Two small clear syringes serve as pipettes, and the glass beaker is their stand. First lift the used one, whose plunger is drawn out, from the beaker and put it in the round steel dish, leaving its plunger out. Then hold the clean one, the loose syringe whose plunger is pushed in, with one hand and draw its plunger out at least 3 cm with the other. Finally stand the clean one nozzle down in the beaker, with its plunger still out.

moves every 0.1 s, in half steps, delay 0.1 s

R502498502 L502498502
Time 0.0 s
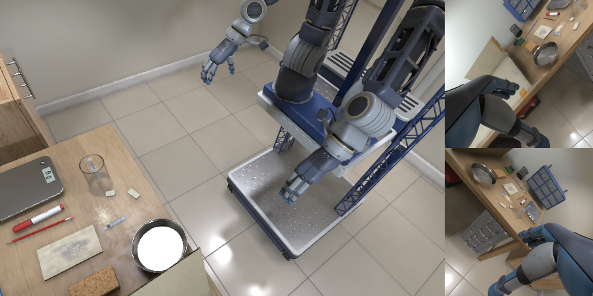C551 R512645439500600500420500441081t513490603i518589604m503590605r489590602e591549483 L560642338500600500580500559080t513510603i518411604m503411605r489410602e621549406

R502504502 L502502502
R502514502e500516500 L502514502e500516500
R502530502e502534500 L502532502e500534500
R500544502e496544501 L500544502e498544498
R500550500e490542500 L500550500e495544495
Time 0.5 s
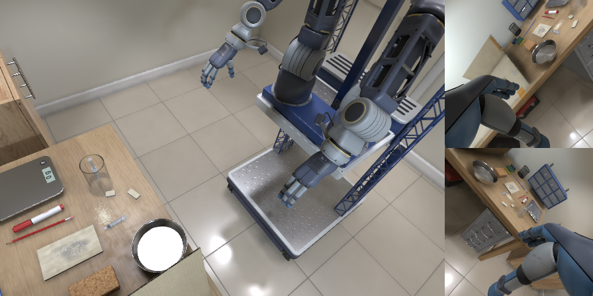C551 R512651439500600500420500441081t513490603i518589604m503590605r489590602e590555483 L560648339500600500580500559080t513510603i518411604m503411605r489410602e620554406

R502548500e492542500 L502548500e495542497
R502542502e500542500 L504540501e500542500
R502538502e502542500 L501538504e502542502
R500540502e500542500 L502540502e500542500
R500540502e500542500 L502540500e500542500
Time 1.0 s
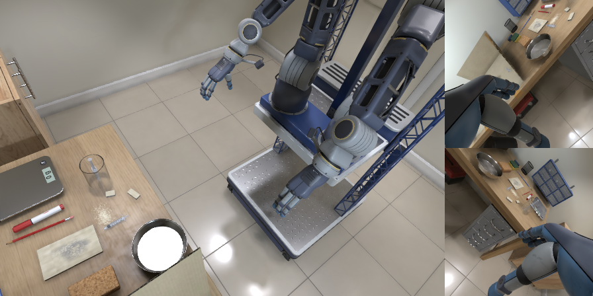C551 R512662438500600500420500441081t513490603i518589604m503590605r489590602e589564483 L560659339500600500580500559080t513510603i518411604m503411605r489410602e620564406

R502538502e504542499 L500536500e500542502
R502528500e512542500 L502528500e507542505
Re510526500 L502514502e507524505
R500502502
R502498502
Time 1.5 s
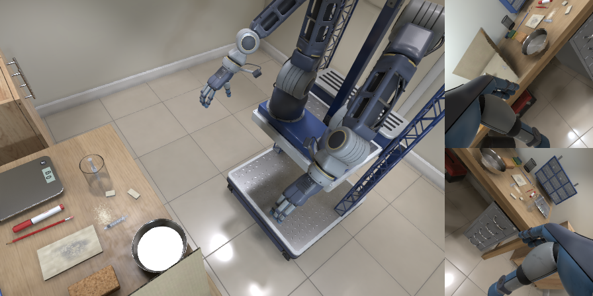C551 R512670439500600500420500441081t513490603i518589604m503590605r489590602e591574483 L560667338500600500580500559080t513510603i518411604m503411605r489410602e621574406

hold
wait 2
Lm500503500
Li498500500m500520498r500513501
Li496500500m500543483r500537494
Li496500500m502546463r502552471
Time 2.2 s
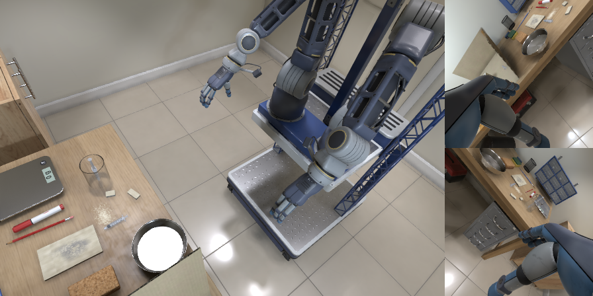C551 R512670438500600500420500441081t513490603i518589604m503590605r489590602e591574483 L560667338500600500580500559080t513510603i517411604m503424604r489418603e621574406

Li497500500m502529463r502540456
Lm502511477r502519464
Lm500502493r501504483
Lm500501496r500501494
Lr500499496
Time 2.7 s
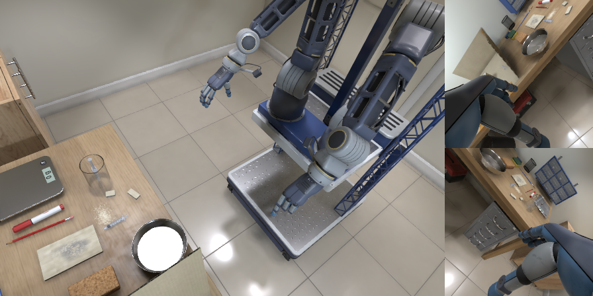C551 R512670438500600500420500441081t513490603i518589604m503590605r489590602e591574483 L560667338500600500580500559061t513511603i513411604m505463566r491467560e621574406

Rm500497500 Lr500499497
Ri498500500m500480498r500487501 Lm500500499
Ri496500500m501457483r500463494
Ri496500500m502453463r502448471
Ri497500500m501471463r502459456
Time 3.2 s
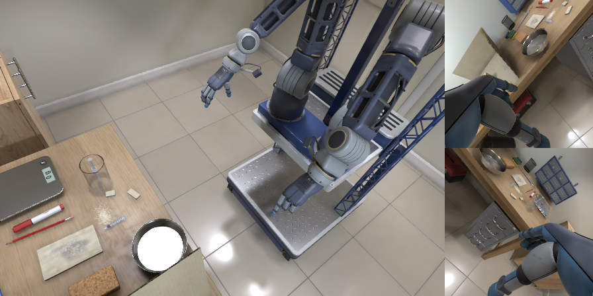C551 R512670438500600500420500441070t513490603i515589604m504556596r489563600e591574483 L560667338500600500580500559061t513511603i513411604m505463563r492466556e621574406

Rm501489477r502483464
Rr501496483
Rm500499496r500499494
R500498500t500503501i500497501r500500496 L500498502t500497501i500503501
R482496491498500500500t500512501i500489501 L482498503505500503500t500491500i500510499
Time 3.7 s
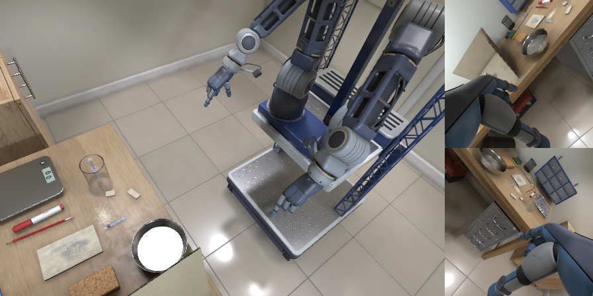C551 R512670438500600500420500441060t513489603i513589604m505536565r492533559e591574483 L560667338500600500580500559061t513511603i513411604m505463563r492466556e621574406

R458494482496502499500t500511501 L458498506512500508500t500489496i500511496
R431494470493502495500t500512500i500487500 L436500508519502513500t500488492i500513488
R413492462491502494500t500511500i500488500 L421500511523502516500t500488487i500511488
R406490455489502496500t500512500i500487500e435506362 L413500513524502518500t500488490i500510492
R402488456487504496500t500513500i500488500e435518360 L409500513524502518500t501489494i501510497
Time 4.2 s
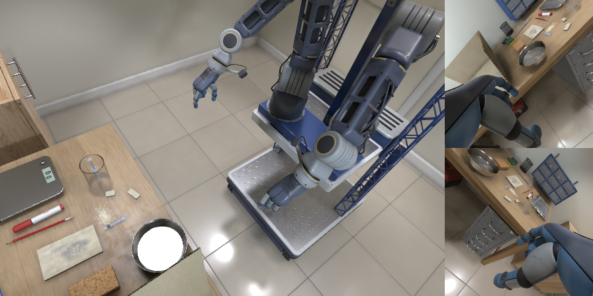C551 R499669432504600495419501442037t513505605i513572605m505537563r491534556e578573471 L547667340492599513581499559036t513495597i513430595m505463563r492466556e613575401

R400492458482506493500t500510500i500488500e423532382 L410500511526502518500t501490497
R404492455478506492500t500509500i500495500e417540404 L411500513526502518500t501495499i501505500
R404496457475508488500t500504500i500495500 L411500513526500519500i500504500
R405498459471510485500t500503500 L409500513526500519500i500503500
R407500463469510486500t500502499i500496499m500500499 L409500513526502518500t500499500
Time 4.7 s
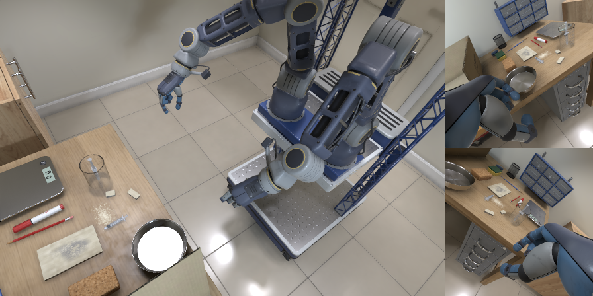C551 R472667419511597479416497446015t513520605i513558605m505536563r491534556e557582440 L522667344477591536582498557018t514482590i514440592m505463563r492466556e599580392

R412500464467510486500t501512497i501488497m500500498r500500498 L411500513524502518500t500498500
R416500465466510484500t500503499i500497499m500500499r500500499 L411500513524502518500t500497499i501504498m500500499r500500499
R416502465466510484500t501509498i501492498m500500499r500500498 L409500513526502518500t500499500i500501500m500500499r500500499
R416502465466510484500t499496502i499507502m500500501r500500501e420568497 L409502513526500518500t500499500i500499500m500501500r500501500
R418502465466510484500i499506502 L410502511526500519500m500500501r500500501
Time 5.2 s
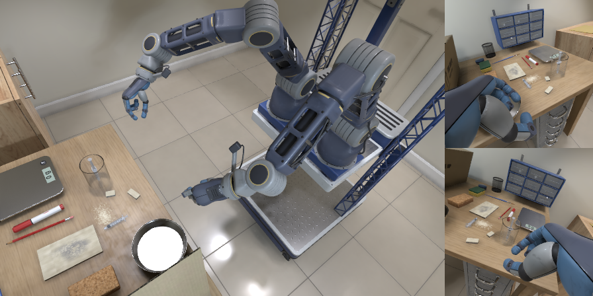C551 R448667408522584450411496455004t513527603i514550604m505536561r491534554e533598435 L496667348465575556583498555013t514480590i515444591m505463562r492466555e585590382

R418504463468510484500 L411502513526502519500i500499500
R418504465468510484500 L411502513524502518500
R420504462467510486500t500499500 L409502513524500518500
R421506460467510486500 L409502513526500518500
R440522450473510487500 L409504513526502518500
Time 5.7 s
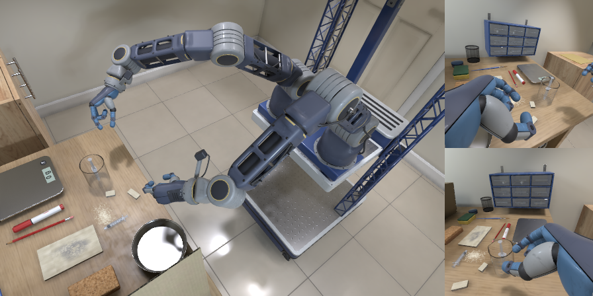C551 R425668397528561426407498463010t513523605i513555606m505536562r491534555e513618438 L471668352455553572584499554014t514479590i514442591m505463563r492466556e572604373

R463540444480508492500 L409502515526502518500
R488544445489504496500 L421502513521500516500
R504538458496502499500 L439500510517500513500
R509522474e502514479 L464500505510500508500
hold
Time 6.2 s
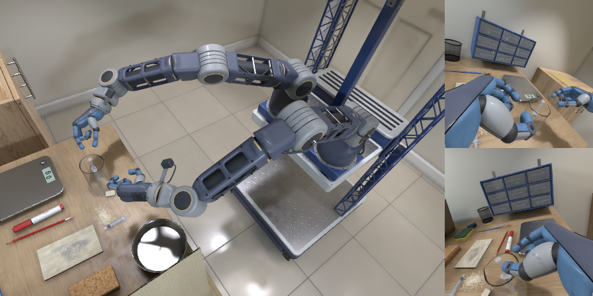C551 R417677383528547416405500468010t513523605i513555606m505536562r491534555e506635438 L448668355450530581585499552014t514479590i514442591m505463563r492466556e559624367

L500496502502498502500
hold
hold
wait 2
R502496502
R504494501 L504496501
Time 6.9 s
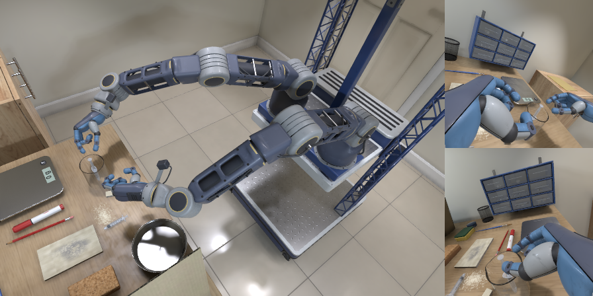C551 R417678382528547416405500468010t513523605i513555606m505536562r491534555e506635436 L446668356449527582585500553014t514479590i514442591m505463563r492466556e558626367

hold
hold
hold
R505512483
R508522466
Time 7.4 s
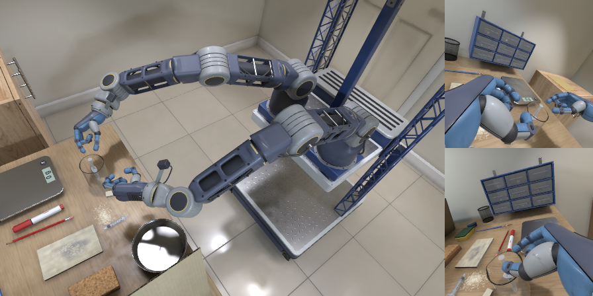C551 R417678382528547416405500468010t513523605i513555606m505536562r491534555e506635436 L447668356449527582585500553014t514479590i514442591m505463563r492466556e558626367

R511522461
R510514468
R509506482
R505500495
hold
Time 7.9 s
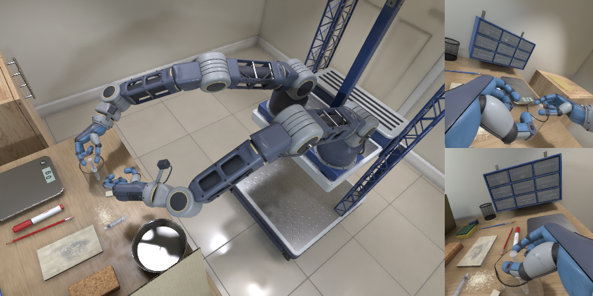C551 R419683374528547416405500468010t513523605i513555606m505536562r491534555e507637433 L447668356449527582585500553014t514479590i514442591m505463563r492466556e558626367

hold
Rt500506500i500494500
hold
Rt500506500i500493500
Rt500506500i501493500
Rt500506500i501494500
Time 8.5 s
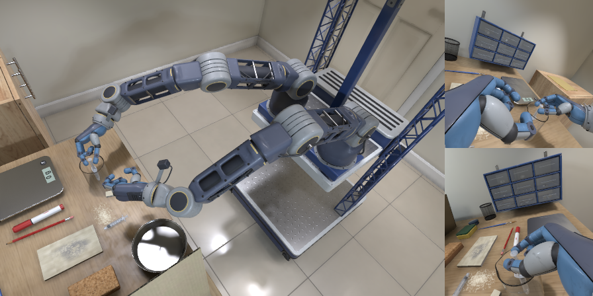C551 R419683374528547416405500468002t513528605i513550606m505536562r491534555e507637433 L447668356449527582585500553014t514479590i514442591m505463563r492466556e558626367

Rt500506500i501494499
Rt500503499
Rt501505498i501493498m500500499r500500499
Ri501495498m500500497r500500497
Rt501505498i501494498
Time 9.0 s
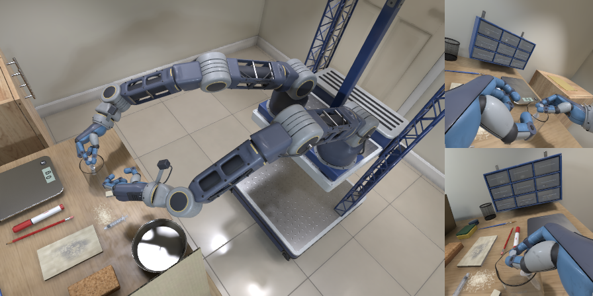C551 R419683374528547416405500468000t513533605i514544606m505536562r491534555e507637433 L447668356449527582585500553014t514479590i514442591m505463563r492466556e558626367

Rt500506498i500496498m500500497
R502492500i500497499r500501498 L501498504
R502480500 L498498511
R502460502m500500499 L494498520
R500438502498498498500t501508498m500500499r500500499 L489498527
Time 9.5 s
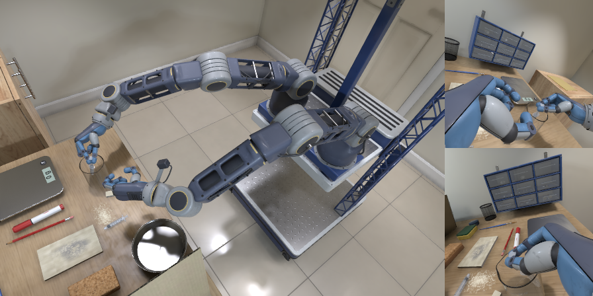C551 R419681374528547416405500468000t512532605i514541605m505537558r491535551e507636433 L446668357449527582585500553014t514479590i514442591m505463563r492466556e558626367

R500422502498494498500 L487498529
R500414502498494498500m500500499 L489498529
R509416502496492499500 L489496527
R521424504494488499500r500500499 L487496529
R538444505491484498500m500500499e509476502 L487498529
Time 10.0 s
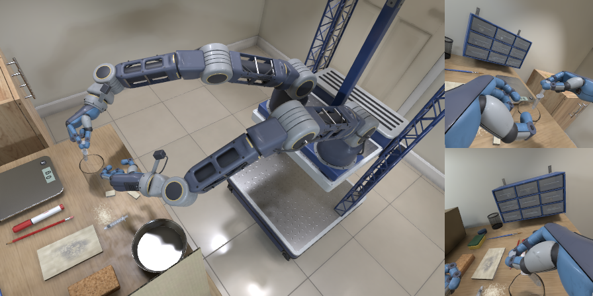C551 R419661374532545417407500464000t513533605i514542605m505537557r491535551e508631436 L443668364449527582585500553014t514479590i514442591m505463563r492466556e556625370

R552466506491480496500e516472497 L489500529
R556486508491480496500 L491500526
R549492509491484496500 L492498522
R534496506493488497500 L494498513
R517496503 L499496506
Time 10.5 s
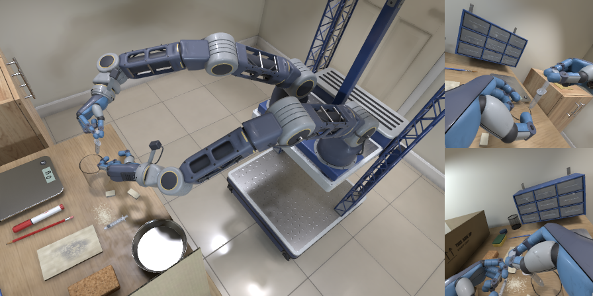C551 R432653376546537419413500450000t513533605i514542605m505537556r491535550e511623436 L439668371449527582585500553014t514479590i514442591m505463563r492466556e555625373

hold
hold
hold
L493498505500500508500
L482498514501500518500
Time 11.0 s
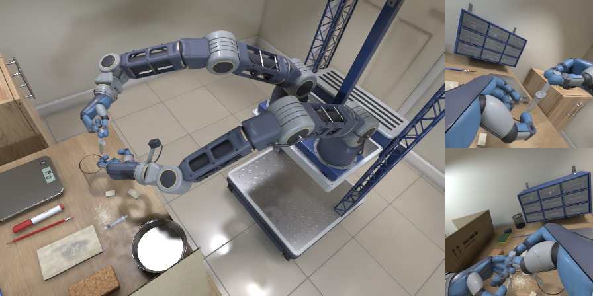C551 R434653376549536420415500448000t513533605i514542605m505537556r491535550e512622437 L439668371449527582585500553014t514479590i514442591m505463563r492466556e554625374

L473500519503498526500
Rt502508498 L470498522504498530500
L472498524504498524500
L476496523503498518500
L483496519
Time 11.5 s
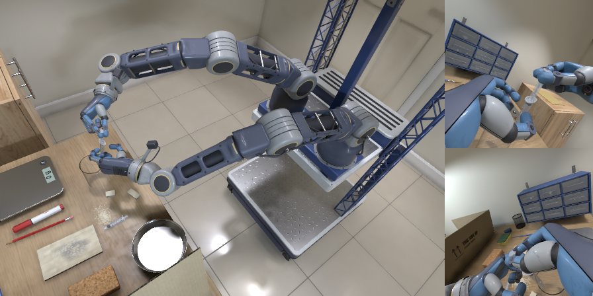C551 R434653376549536420415500448000t513533605i514542605m505537556r491535550e512622436 L430667377444512582582518554014t514479590i514442591m505463563r492466556e550637373

L491496516501500504500
L496496511
R502498500 L501496504
hold
hold
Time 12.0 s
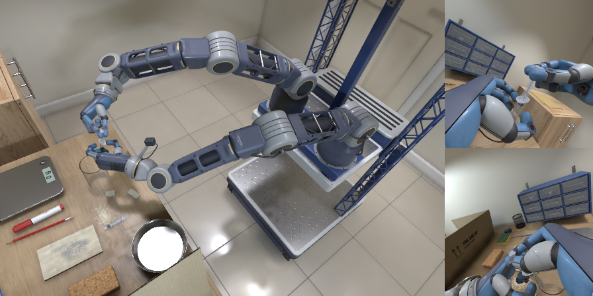C551 R434653376549536420415500448000t513533605i514542605m505537556r491535550e512622436 L429667380443511582582519554014t514479590i514442591m505463563r492466556e549638374

Lt500495500i500505500
R502498502
Li500505500
Li501505500
Li501505500
Lt500499500i500505500
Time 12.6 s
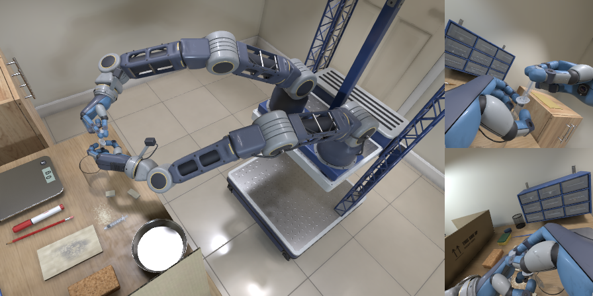C551 R434653376549536420415500448000t513533605i514542605m505537556r491535550e512622437 L429667379443511582582519554006t514474590i515448592m505463563r492466556e549638374

Lt500498500i500505500
Lt500497500i500505500
Lt500501500i500501499
Lt501498499i501503498m500500498r500500498
Lt501497498i501503497m500500497
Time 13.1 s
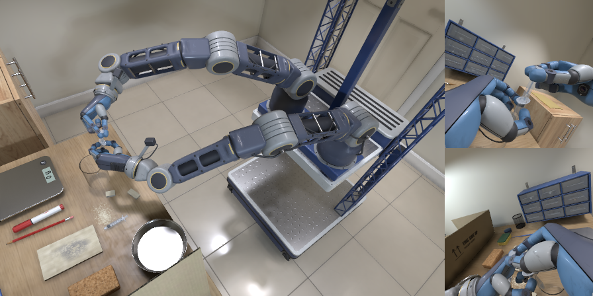C551 R434653376549536420415500448000t513533605i514542605m505537556r491535550e512622436 L429667379443511582582519554003t514474591i515453592m505463563r492466556e549638374

Lt501495498i501504498r500500497
Lm500500497
Lr500500498
Lm500500497r500500498
Rt500506498i500497499 Lr500500498
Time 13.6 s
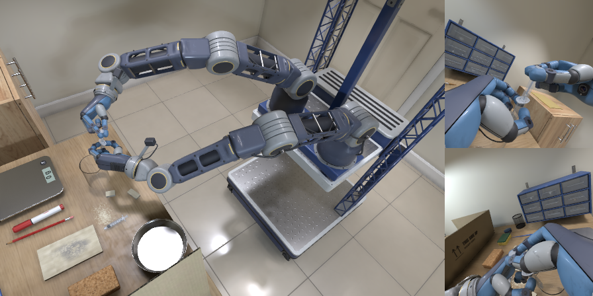C551 R434653376549536420415500448000t513533605i514542605m505537556r491535550e512622436 L429667379443511582582519554002t515472590i516453591m505463557r492466552e549638374

Rt500502500i500499500
Rt500499500i500501500 Lm500500498r500500498
Rt500497500i499503501
Rt500495499i499505500
Rt500488499i499514500m500500503r500499503 Lm500499499r500499499
Rt500491499i499511499m500500504r500499504
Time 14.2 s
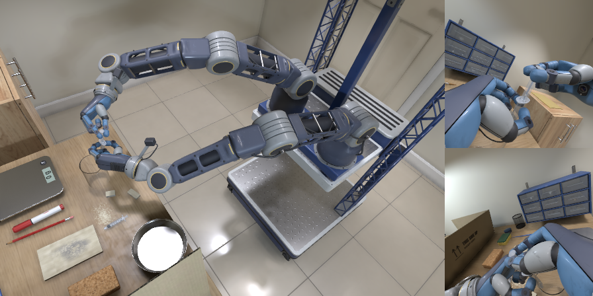C551 R434653376549536420415500448000t513530605i514545606m505537556r491535550e512622436 L429667379443511582582519554001t515472590i516453591m505463555r492466550e549638374

Rt500495500i499508500m500500502r500499504
Rm500500502r500500503
Rm500500502
L504498499
Rm500500502 L513498485
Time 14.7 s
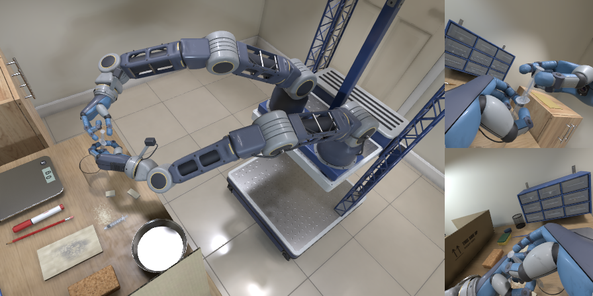C551 R434653376549536420415500448012t513522605i513556606m505536561r492534555e512622437 L429667379443511582582519554002t515472590i516453591m505462554r492465549e549638374

R502498502 L524498467498500498500
R501500506 L537500450493498493500
R499504515498500498500 L546502442485498487500
R498510521 L545502447478498482500
R496512523498500498500 L538504456474496479500
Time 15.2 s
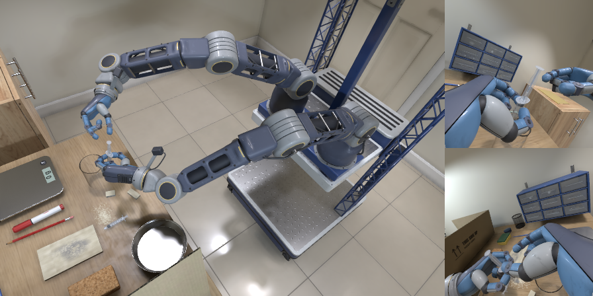C551 R433654379549535420415500448012t513522605i513556606m505536562r491534555e511623438 L438668367444524579583517554002t515472590i516453591m505462554r492465549e555630369

R497512525495500497500 L536504463471496477500
R497512525 L534504465471496477500
R498510521498500498500 L532504465471496477500
R499508516498500498500 L530506466471496475500
R500504510 L530506466471496475500
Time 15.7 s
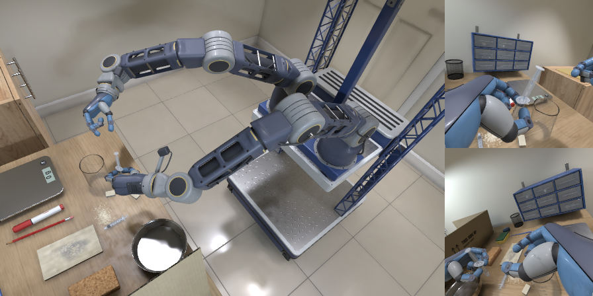C551 R432657384550531419415500448012t513522605i513556606m505536562r491534555e509625440 L446671357448553568584514553002t515472590i516453591m505462554r492465549e558621371

L532506467471496477500
L532504467471496477500e498478531
L530504466473496477500
L531504468471496477500
L531508468471494477500
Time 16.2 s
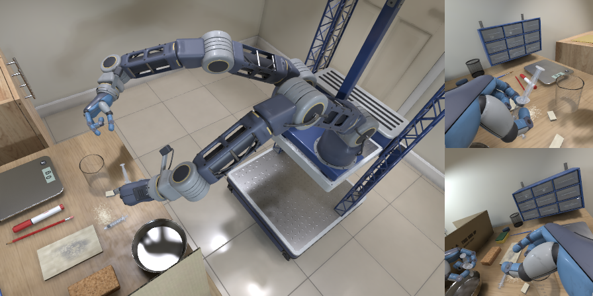C551 R432658385550531419415500448012t513522605i513556606m505536562r491534555e508625441 L455674346462580546584509553002t515472590i516453591m505462554r492465549e559613380

L531506468471494475500
L531508468471496475500
L531508468471496477500
L530508466471496477500
L530508466471496477500
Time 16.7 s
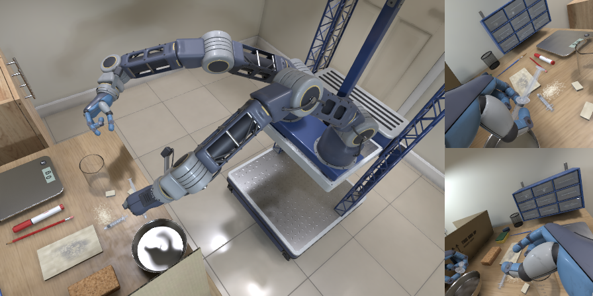C551 R432658385550531419415500448012t513522605i513556606m505536562r491534555e508625441 L463677337478595524583505555002t515472590i516453591m505462554r492465549e557612386

L529510468473496477500
L531512468473494475500
L530514466471494475500
L530522466471496477500
L532532463471496477500
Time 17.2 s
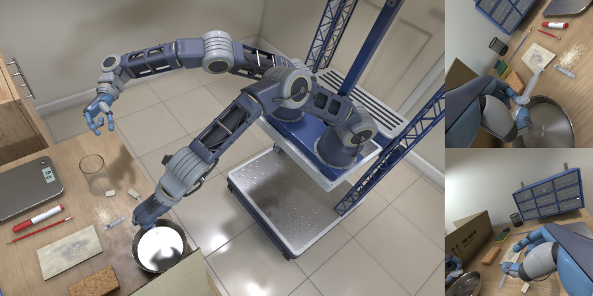C551 R432658385550531419415500448012t513522605i513556606m505536562r491534555e508625441 L472682326502600495582501558002t515472590i516453591m505462554r492465549e551616395

L530550466476496480500
L527562468481498485500
L522562475488498490500
L515550483493498495500
L508526490
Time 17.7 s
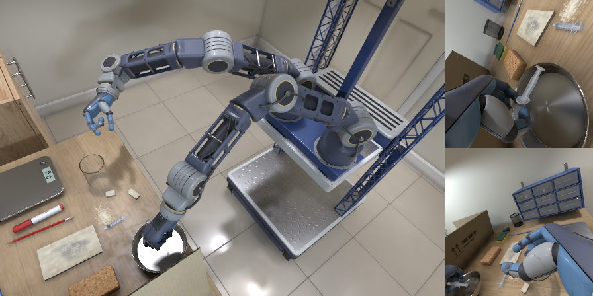C551 R432658385550531419415500448012t513522605i513556606m505536562r491534555e508625441 L478695318515597480580500560002t515472590i516453591m505462554r492465549e547623397

hold
hold
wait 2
L502512500e492516501
L500526498e490524500
L500534498500500498500e491524494
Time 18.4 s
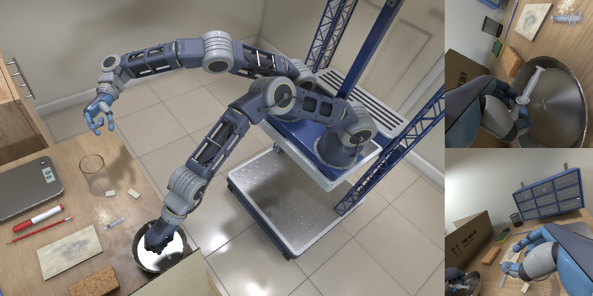C551 R432658385550531419415500448012t513522605i513556606m505536562r491534555e508625441 L478700317515597480580500560002t515472590i516453591m505462554r492465549e545627397

L502532498e494518491
L502526500e495516495
L502514500
L500504500
hold
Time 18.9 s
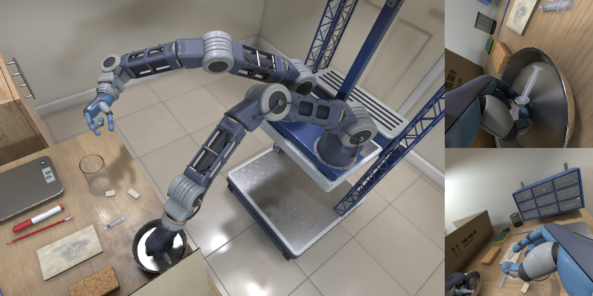C551 R432658385550531419415500448012t513522605i513556606m505536562r491534555e508625441 L478706317516597479580500560002t515472590i516453591m505462554r492465549e544630396

hold
Lr500499499
Lt500498500i500502500r500499500
Lt500499500i500501500r500500501
Lt500501500i500499500r500501501
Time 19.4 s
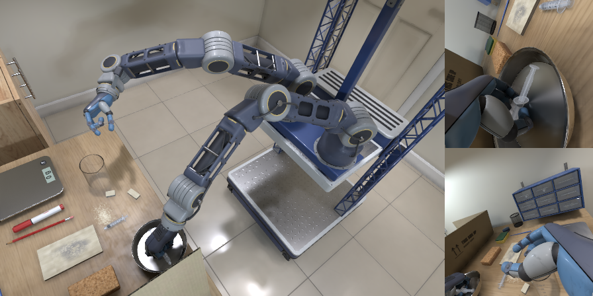C551 R432658385550531419415500448012t513522605i513556606m505536562r491534555e508625441 L478707316516597479580500560002t515472590i516453591m505462554r492464548e544630395

Lt500503500i500497500r500501500
Lt500505501i500495500
Lt500508501i499490500m500501503r500501503
Lt500503500i498489500m500501506r500501504
Li498491500m500501506r500501505
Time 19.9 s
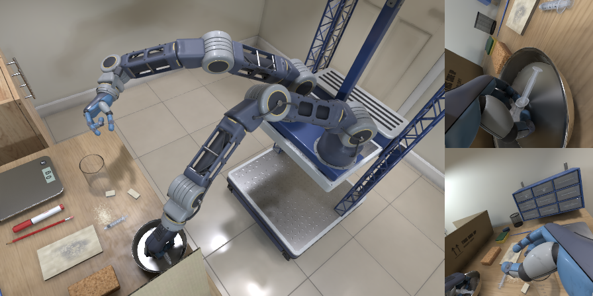C551 R432658385550531419415500448012t513522605i513556606m505536562r491534555e508625441 L478707317516597479580500560010t515478591i516448591m505463555r492466550e544630395

L502496502i498494500m500500504
L501480504498504500500m500500502r500500502
L497460507498510500500i500501500
L494440511496516501500i501504500m500500501r500500501
L490432514494520501500
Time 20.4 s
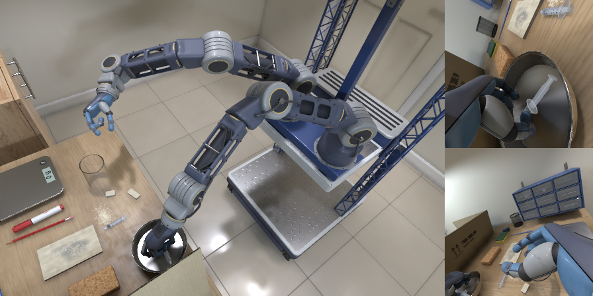C551 R432658385550531419415500448012t513522605i513556606m505536562r491534555e508625441 L478703317515596478582500557015t514478590i514439591m505464561r492466555e545627396

L481440518494528501500
L472458522494532501500
L466476523492534501500
L464486525492536500500
L466494523492536500500
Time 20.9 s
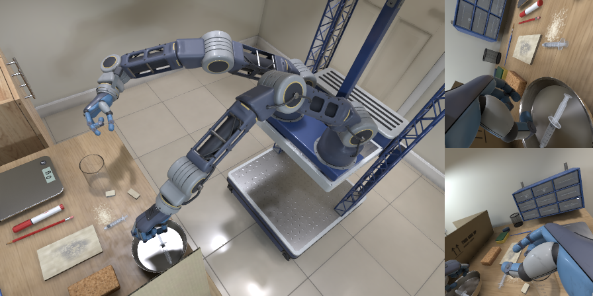C551 R432658385550531419415500448012t513522605i513556606m505536562r491534555e508625441 L471690322507595469594504534013t515478590i515443591m505463562r492466555e551618393

L464496523492534501500
L464498523492534501500
L464498525492534501500
L464500525492536501500
L464500523492536501500
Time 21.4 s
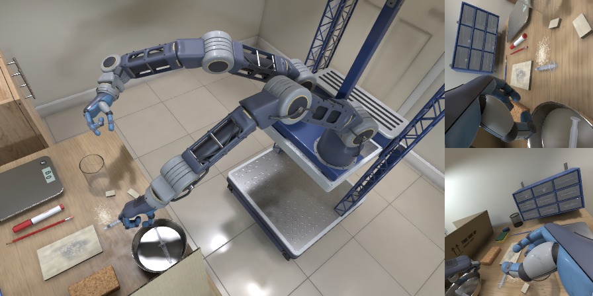C551 R432658385550531419415500448012t513522605i513556606m505536562r491534555e508625441 L459689329494592461600505498013t515478590i515443591m505463562r492466555e553620384

L464500523492534501500
L464498523492534501500
L466500523494534501500e488538480
L465502521494534501500
L467508520492536501500
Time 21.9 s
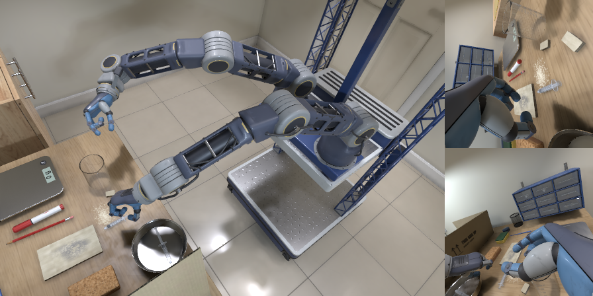C551 R432658385550531419415500448012t513522605i513556606m505536562r491534555e509625441 L449690335481589458594504466013t515478590i515443591m505463562r492466555e551628378

L475514517492536501500
L482526514492534500500
L489538508492534501500
L497542505494530501500
L502536502496522501500
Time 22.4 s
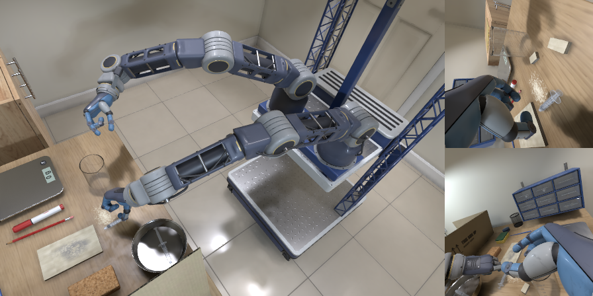C551 R432658385550531419415500448012t513522605i513556606m505536562r491534555e509625441 L442696338468586460580501440013t515478590i515443591m505463562r492466555e549640373

L502520502496512501500
hold
hold
hold
L502508500
L502518502
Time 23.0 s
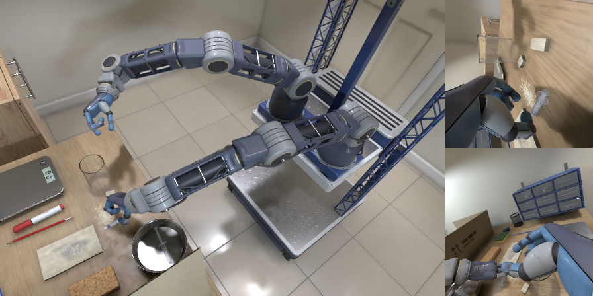C551 R432658385550531419415500448012t513522605i513556606m505536562r491534555e509625441 L442701338464585461573500432013t515478590i515443591m505463562r492466555e549646371

L502528502
L502530502
L502526500
L502518500
L502512502
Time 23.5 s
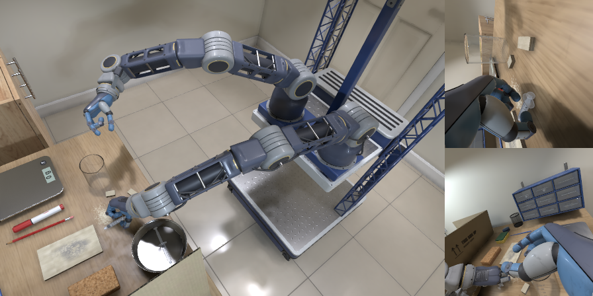C551 R432658385550531419415500448012t513522605i513556606m505536562r491534555e509625441 L442708338464585461573500432013t515478590i515443591m505463562r492466555e548650370

L502508502
Lt500501500
Lt500498500i500502500m500500499r500500499
Lt500497499i500504499m500500497r500500497
hold
Lt500497499m500500497
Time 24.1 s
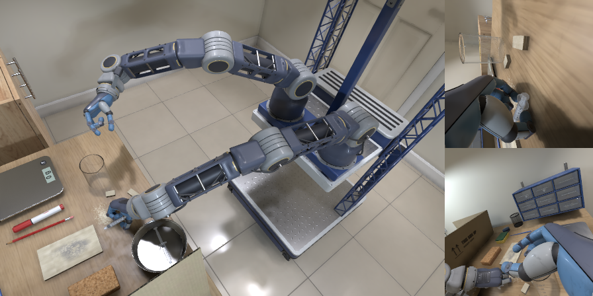C551 R432658385550531419415500448012t513522605i513556606m505536562r491534555e508625441 L442710338464585461573500432011t514477590i515444591m505463561r492466554e548650370

Li500502500m500500497r500500498
L504502501i500502500r500500498
Lt500498500i500502500m500500497r500500498
Li500502500r500499498
Li500502500
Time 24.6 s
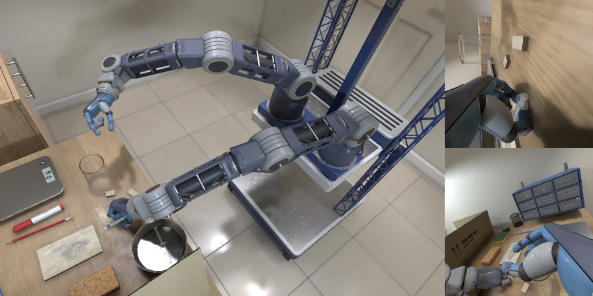C551 R432658385550531419415500448012t513522605i513556606m505536562r491534555e508625441 L442710338464585461573500432006t514474589i515447590m505463556r492466551e548650370

Lt501499500m500499499
Lt501498500i500502500m500499499r500499499
Li500502501
L502500500r500499499
L502494500t501498500
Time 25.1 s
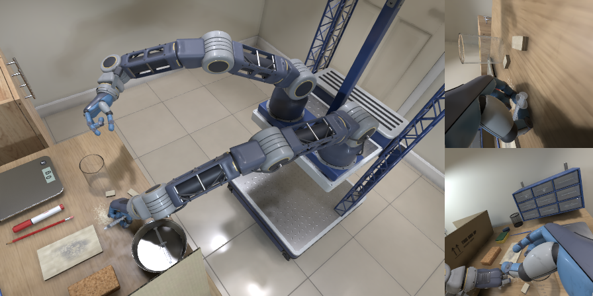C551 R432658385550531419415500448012t513522605i513556606m505536562r491534555e508625441 L442710338464585461573500432004t514472589i515449590m505462554r492465549e548650370

L502488500i500502500
L503476504504498499500t500498500
L504464509508496500500t500499500m500500501r500500501
L503450518516490499500i500501500m500501502r500501501
L505438528526484497500r500501502
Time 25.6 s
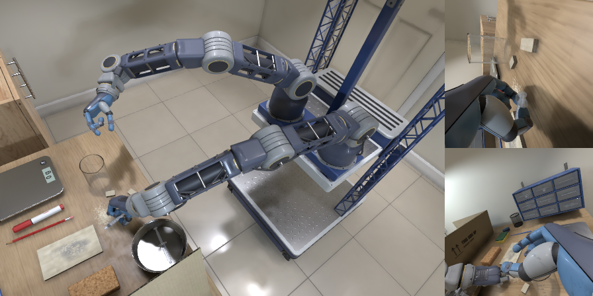C551 R432658385550531419415500448012t513522605i513556606m505536562r491534555e509625441 L442706339464586463574502433003t515472590i515450590m505462554r492464548e548647370

L506434533532480496500i500502500
L506434533532480496500m500500501
L506434533532480498500
L506434533532482498500t500498500
L504440530532482496500
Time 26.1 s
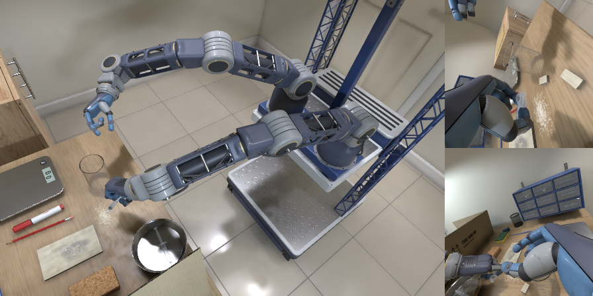C551 R432658385550531419415500448012t513522605i513556606m505536562r491534555e509625441 L444689348472594483585516449002t515472590i515450591m505463556r492465550e551635373

L501450528532480496500
L499460527532480498500i501503499
L499466525532480498500
L496476523532482496500
L494480523532482496500
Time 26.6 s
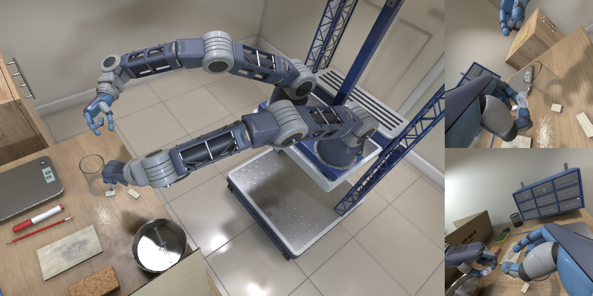C551 R432658385550531419415500448012t513522605i513556606m505536562r491534555e509625441 L443676357476597509593526474002t515471590i516451591m505463557r492465550e552629375

L492482522532480498500
L492484522532480498500
L494488520530480498500
L492490520530480498500
L492490520532480498500
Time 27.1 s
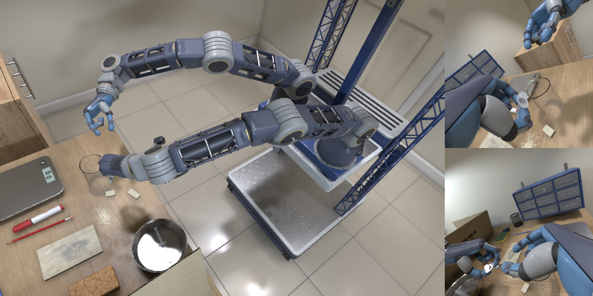C551 R432658385550531419415500448012t513522605i513556606m505536562r491534555e509625441 L441673363475592531596527497002t515472590i516451591m505463557r492465550e552628376

L492494522532482496500
L492494520532482496500
L490496520532480498500
L490496520532480498500
L492496520532480496500
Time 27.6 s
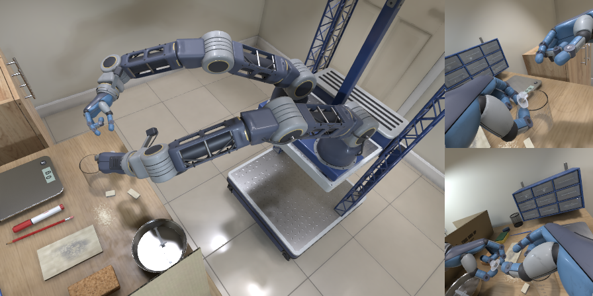C551 R432658385550531419415500448012t513522605i513556606m505536562r491534555e509625441 L437671369469578554595521525002t515472590i516451591m505463557r492465550e552628376

L492496522530482496500
L492496522530482498500
L492496520532480498500
L492496520532480496500
L493496518526484497500
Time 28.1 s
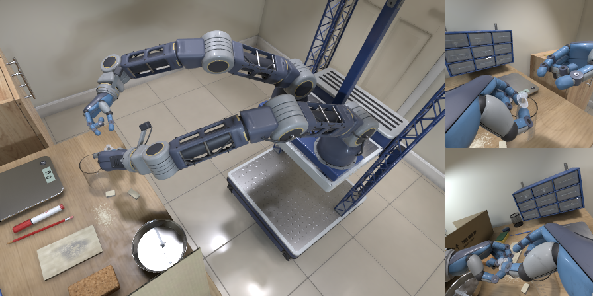C551 R432658385550531419415500448012t513522605i513556606m505536562r491534555e509625441 L434670375460561568589507546002t515472590i516451591m505463557r492465550e552626377

L495498515520488498500
hold
L501496504504498501500
L502496502
L502498500500500500500
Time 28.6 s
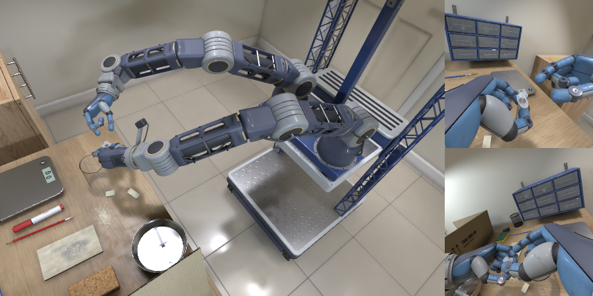C551 R432658385550531419415500448012t513522605i513556606m505536562r491534555e509625441 L433670378456553572585500552002t515472590i516451591m505463557r492465550e552626377

hold
L502498502
R502498500
R502506491498500502500
R504514481499500504500
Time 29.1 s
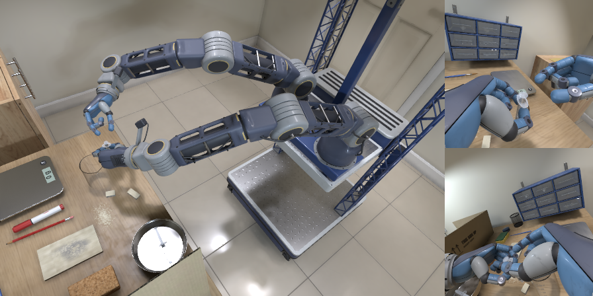C551 R432658384550531419415500448012t513522605i513556606m505536562r491534555e508625441 L433670378456553572585500552002t515472590i516451591m505463557r492465550e552626377

R509522472499500506500
R510522470499500506500
R511516473499500504500
R511506482
R509500492
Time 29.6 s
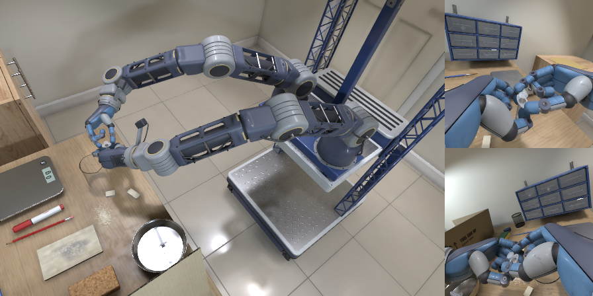C551 R434663377548532419415496448012t513522605i513556606m505536562r491534555e509627437 L433670378456553572585500552002t515472590i516451591m505463557r492465550e552626377

hold
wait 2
Rt500506500i501494500
hold
Rt500506500i501493500
Rt500505500i501493500
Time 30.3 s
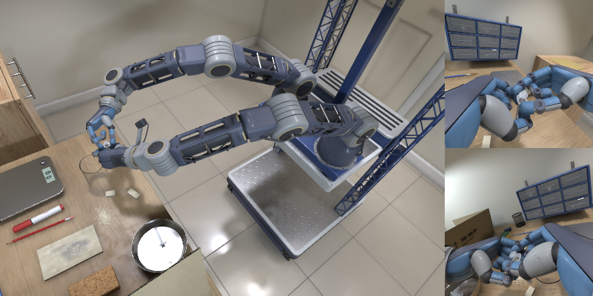C551 R434663377548532419415496448005t513527605i513551606m505536562r491534555e510626437 L433670378456553572585500552002t515472590i516451591m505463557r492465550e552626377

Rt499505500i500494500
Rt500505500i501493499
Rt500502499i500496499
Rt501506498i501493498m500500499
R502496500t501510496i501490496m500500497r500500497
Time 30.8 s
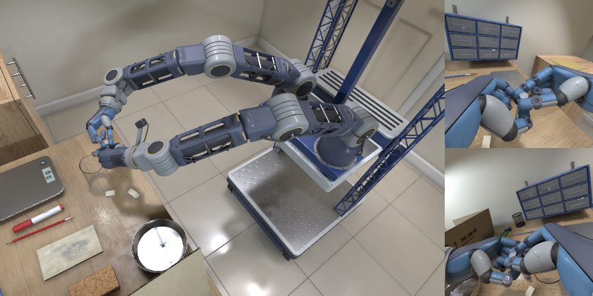C551 R434664377548532419415496448000t513530605i514546606m505536562r491534555e510626437 L433670378456553572585500552002t515472590i516451591m505463557r492465550e552626377

Rt501506498i501494498
Rt500506498i501495498m500500497
Rm500500497r500500498
Rr500500498
Rm500500498
hold
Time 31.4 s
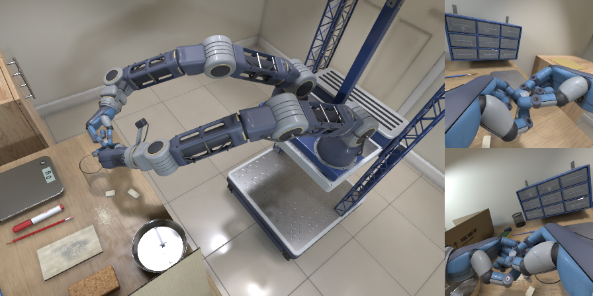C551 R434663377548532419415496448000t513532604i514543605m505536557r492534551e510626437 L433670378456553572585500552002t515472590i516451591m505463557r492465550e552626377

R502494502m500501499r500501499
R502488502
R502480502
R502474502
R502470502t501506498m500500499
R502468502t501507498i501494498r500501499
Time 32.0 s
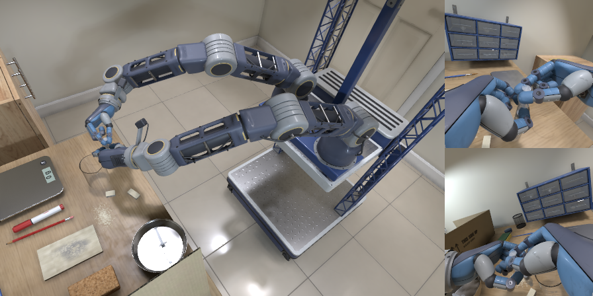C551 R434660377548532419415496448000t513532604i514543605m505537556r491535550e510625437 L433670378456553572585500552002t515472590i516451591m505463557r492465550e552626377

R502472502t501508498i501493498
R502478502t501509497i501492497m500500498r500501498
R502484502t501510497i502491497
R502490500
R502494500r500500499
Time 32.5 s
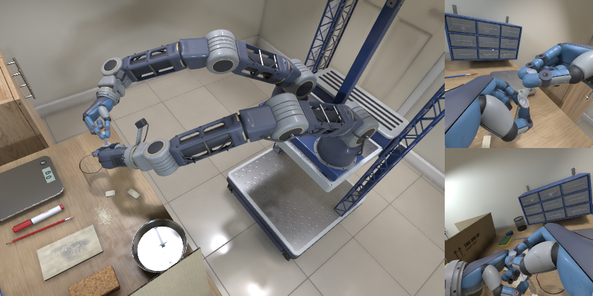C551 R434654377548532419415496448000t513533604i514543605m505537553r491536548e511622438 L433670378456553572585500552002t515472590i516451591m505463557r492465550e552626377

hold
hold
hold
Lt500499500i500501500
Lt500499500i500501500
Lt500502500i500498500
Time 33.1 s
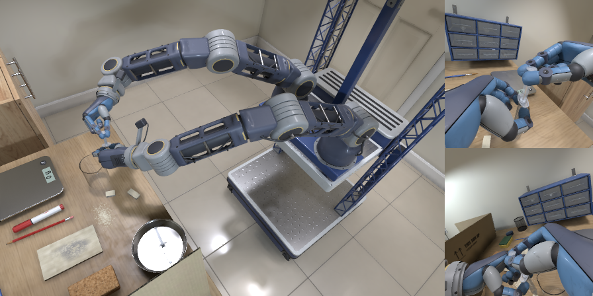C551 R434654377548532419415496448000t514533604i515543605m505537553r491536547e511622438 L433670378456553572585500552002t515472591i516451592m505463557r492465550e552626377

Lt500505501i500496500
Lt499508501i499492499m500500501r500500501
R502498502 Li498492500m500500503r500501503
Lt500503499m500500504r500501504
Ri500491496 Li499499500m500500504
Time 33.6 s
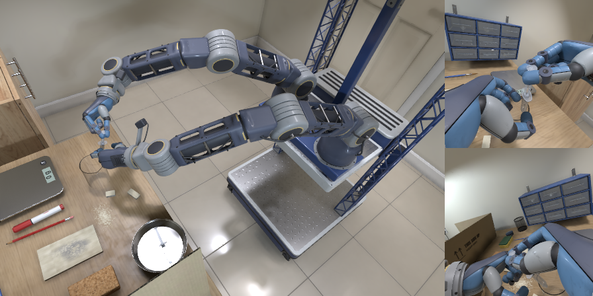C551 R434654377548532419415496448000t513533604i515543605m505537553r491536547e511622438 L433670378456553572585500552014t514479591i514442591m505463559r492466552e552626377

L507496495t500500499r500500502
L513496483
Rt502510496i501492497 L523496469m500500501r500500501
L531496458e517488481
R497498496502504502500i502491497e502504489 L542490455
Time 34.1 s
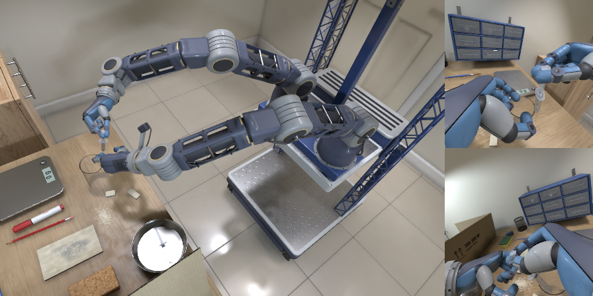C551 R434654377548532419415496448000t513535604i514542605m505537553r491536547e511622438 L436670373456553572585500552014t514479590i514442591m505463562r492466555e554625375

R490500490507508503500t501508497 L555482457
R482500479511512504500 L566470461
R473498475515516503500 L573462466
R470500471519518504500t501506498i500494497 L570462472
R470502469519520504500t501504499i499496498m500500501r500500501 L559468479
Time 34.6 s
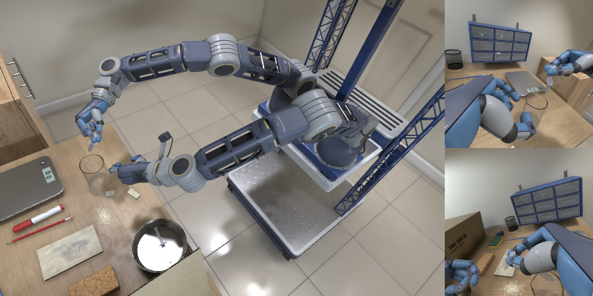C551 R428655371538543418409498458000t512534604i516541605m505537553r491536547e512624433 L454662361455553572585500553014t514479590i514442591m505463562r492466555e568611368

R472502473517518505500m500500502r500499502 L540478486
R477502478515516503500r500499503 L519490494
R483498487509512502500i500498499m500500502
R495498493
hold
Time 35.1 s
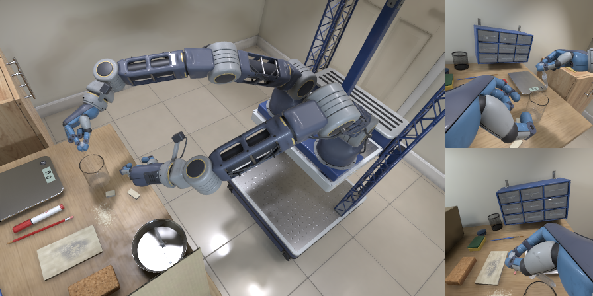C551 R422656366527553419405500469000t512531605i515540604m505537556r492535550e513626430 L459660359455553572585500552014t514479590i514442591m505463562r492466555e572608367

R502498502500500502500m500500501
hold
hold
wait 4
R505504503496500491500 L500498502
R509512502492500481500
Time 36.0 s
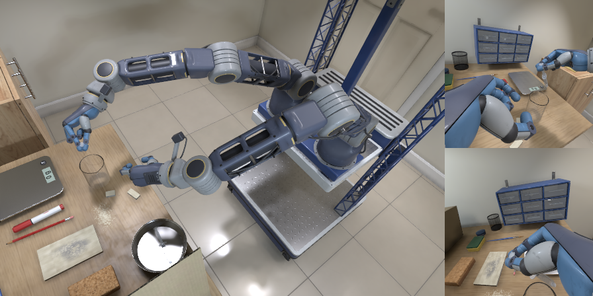C551 R422656366526553419405499469000t512531605i515540604m505537557r491535550e513626430 L459660360456553572585500552014t514479590i514442591m505463562r492466555e572608367

R508526500489502476500
R510538498489502474500
R508554500493500483500
R504566501
R500570502e492532491
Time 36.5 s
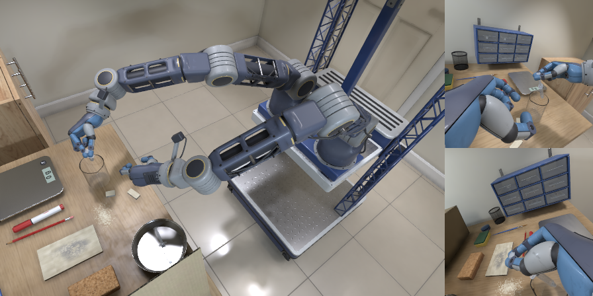C551 R424667366535540415406515469000t512531605i515540604m505537557r491535550e510632430 L458660360456553572585500552014t514479590i514442591m505463562r492466555e572608367

R500568502500500500500e492534491
R502556500e493530493
R502544502
R502528502
R502516502
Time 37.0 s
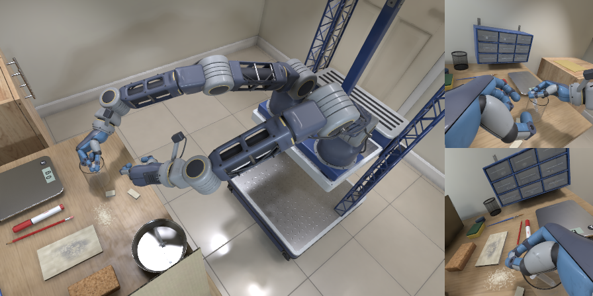C551 R424681366535540415406515469000t512531605i515540604m505537557r491535550e509638429 L458660360456553572585500552014t514479590i514442591m505463562r492466555e572608367

R502506500
hold
hold
Rt501508498i500497499
Rt501506498
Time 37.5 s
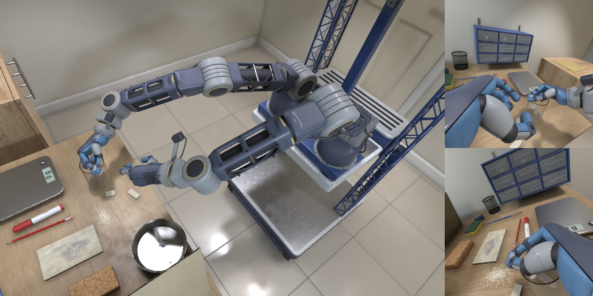C551 R424684366535540415406515469000t512531605i515540604m505537557r491535550e508639429 L458660360456553572585500552014t514479590i514442591m505463562r492466555e572608367

Rt500502500i500499500
Rt500498500i500501500
Rt500496500i499503501
Rt500495499i499505501
Rt501486500i498519502m500500503r500500502
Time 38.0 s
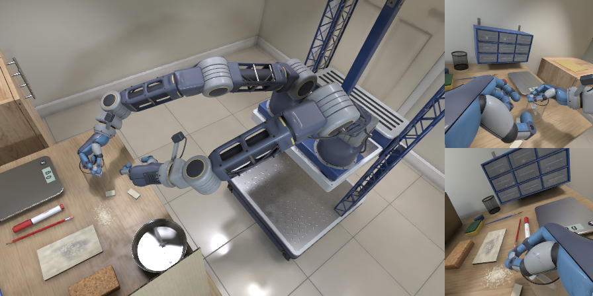C551 R424684366535540415406515469000t511529605i514540605m505537557r491535550e508639429 L458660360456553572585500552014t514479590i514442591m505463562r492466555e572608367

Rt501490500i498520501m500499504r500500503
Rt501495500i499514500m500499504
Ri500505498m500500503r500500503
Rr500500504
Rm500500501r500499504
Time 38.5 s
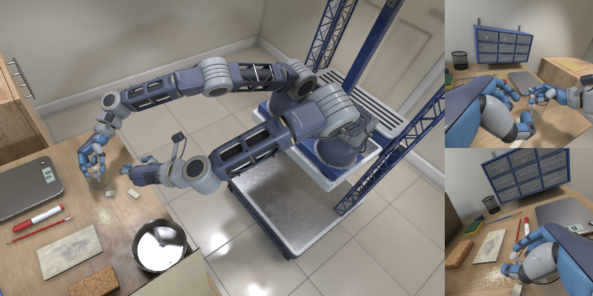C551 R424684366535540415406515469015t512519604i513558606m505537562r491535554e508639429 L458660360456553572585500552014t514479590i514442591m505463562r492466555e572608367

Rr500499504
R502496502r500499503
R501484506r500499501
R498470511r500499501
R496454521r500500498
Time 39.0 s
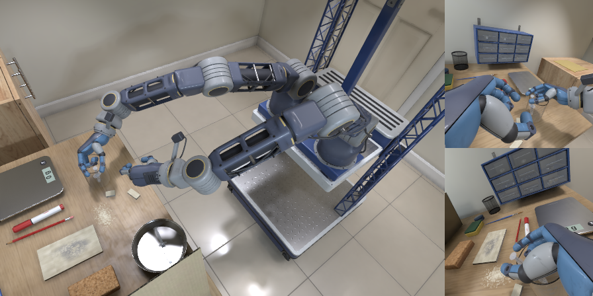C551 R424683366535540415406515469015t513520604i513558606m505537562r492533559e508638429 L458660360456553572585500552014t514479590i514442591m505463562r492466555e572608367

R495442536r500501497
R495436560
R497434582
R498434594
R498438594
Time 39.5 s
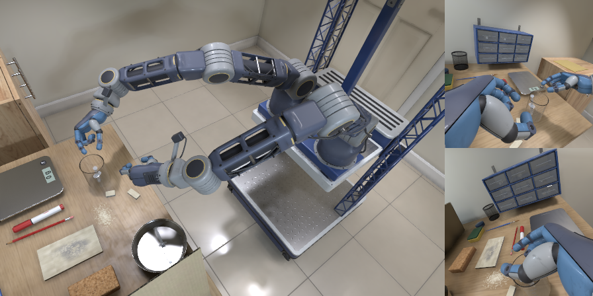C551 R422668379535540415406515469015t513520604i513558606m505537562r492534556e509629435 L458660360456553572585500552014t514479590i514442591m505463562r492466555e572608367

R497446580e500478533
R499458561
R500476533
R502490512 L502496502
hold
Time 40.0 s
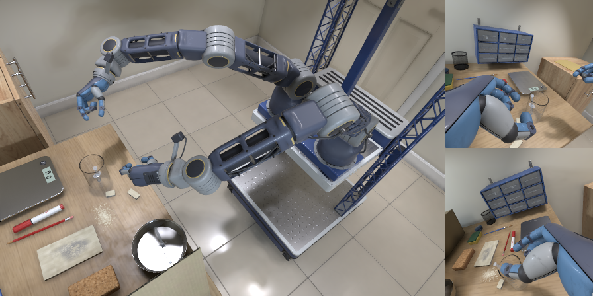C551 R421656397535540415406515469015t513520604i513558606m505537562r492534556e509622443 L458660360456553572585500552014t514479590i514442591m505463562r492466555e572608367

hold
hold
R500498502
hold
hold
hold
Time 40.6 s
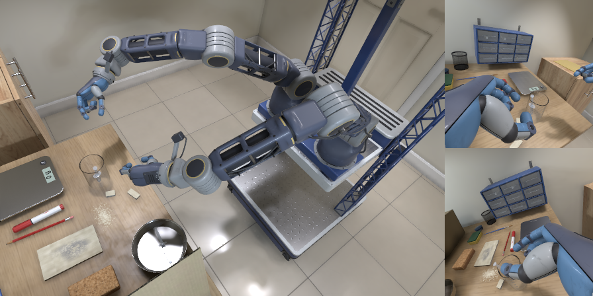C551 R421656398535540415406515469015t513520604i513558606m505537562r492534556e509622444 L458660360456553572585500552014t514479590i514442591m505463562r492466555e572608367

hold
hold
hold
hold
hold
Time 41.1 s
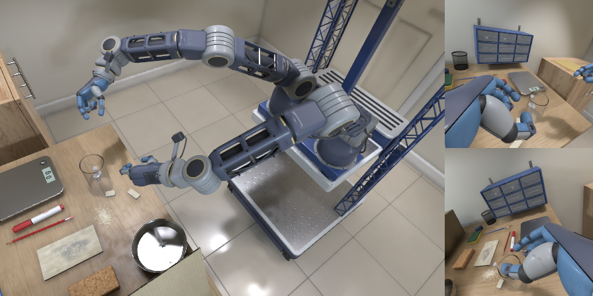C551 R421656398535540415406515469015t513520604i513558606m505537562r492534556e509622444 L459660360456553572585500552014t514479590i514442591m505463562r492466555e572608367

hold
hold
hold
hold
hold
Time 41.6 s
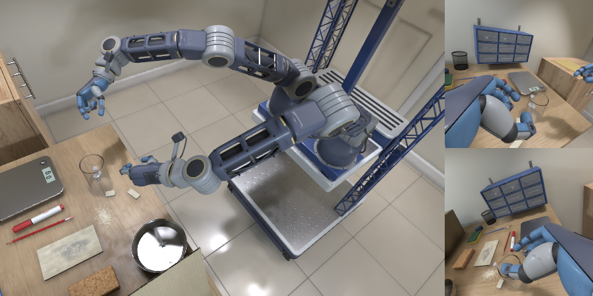C551 R421656398535540415406515469015t513520604i513558606m505537562r492534556e509622444 L459660360456553572585500552014t514479590i514442591m505463562r492466555e572608367

done
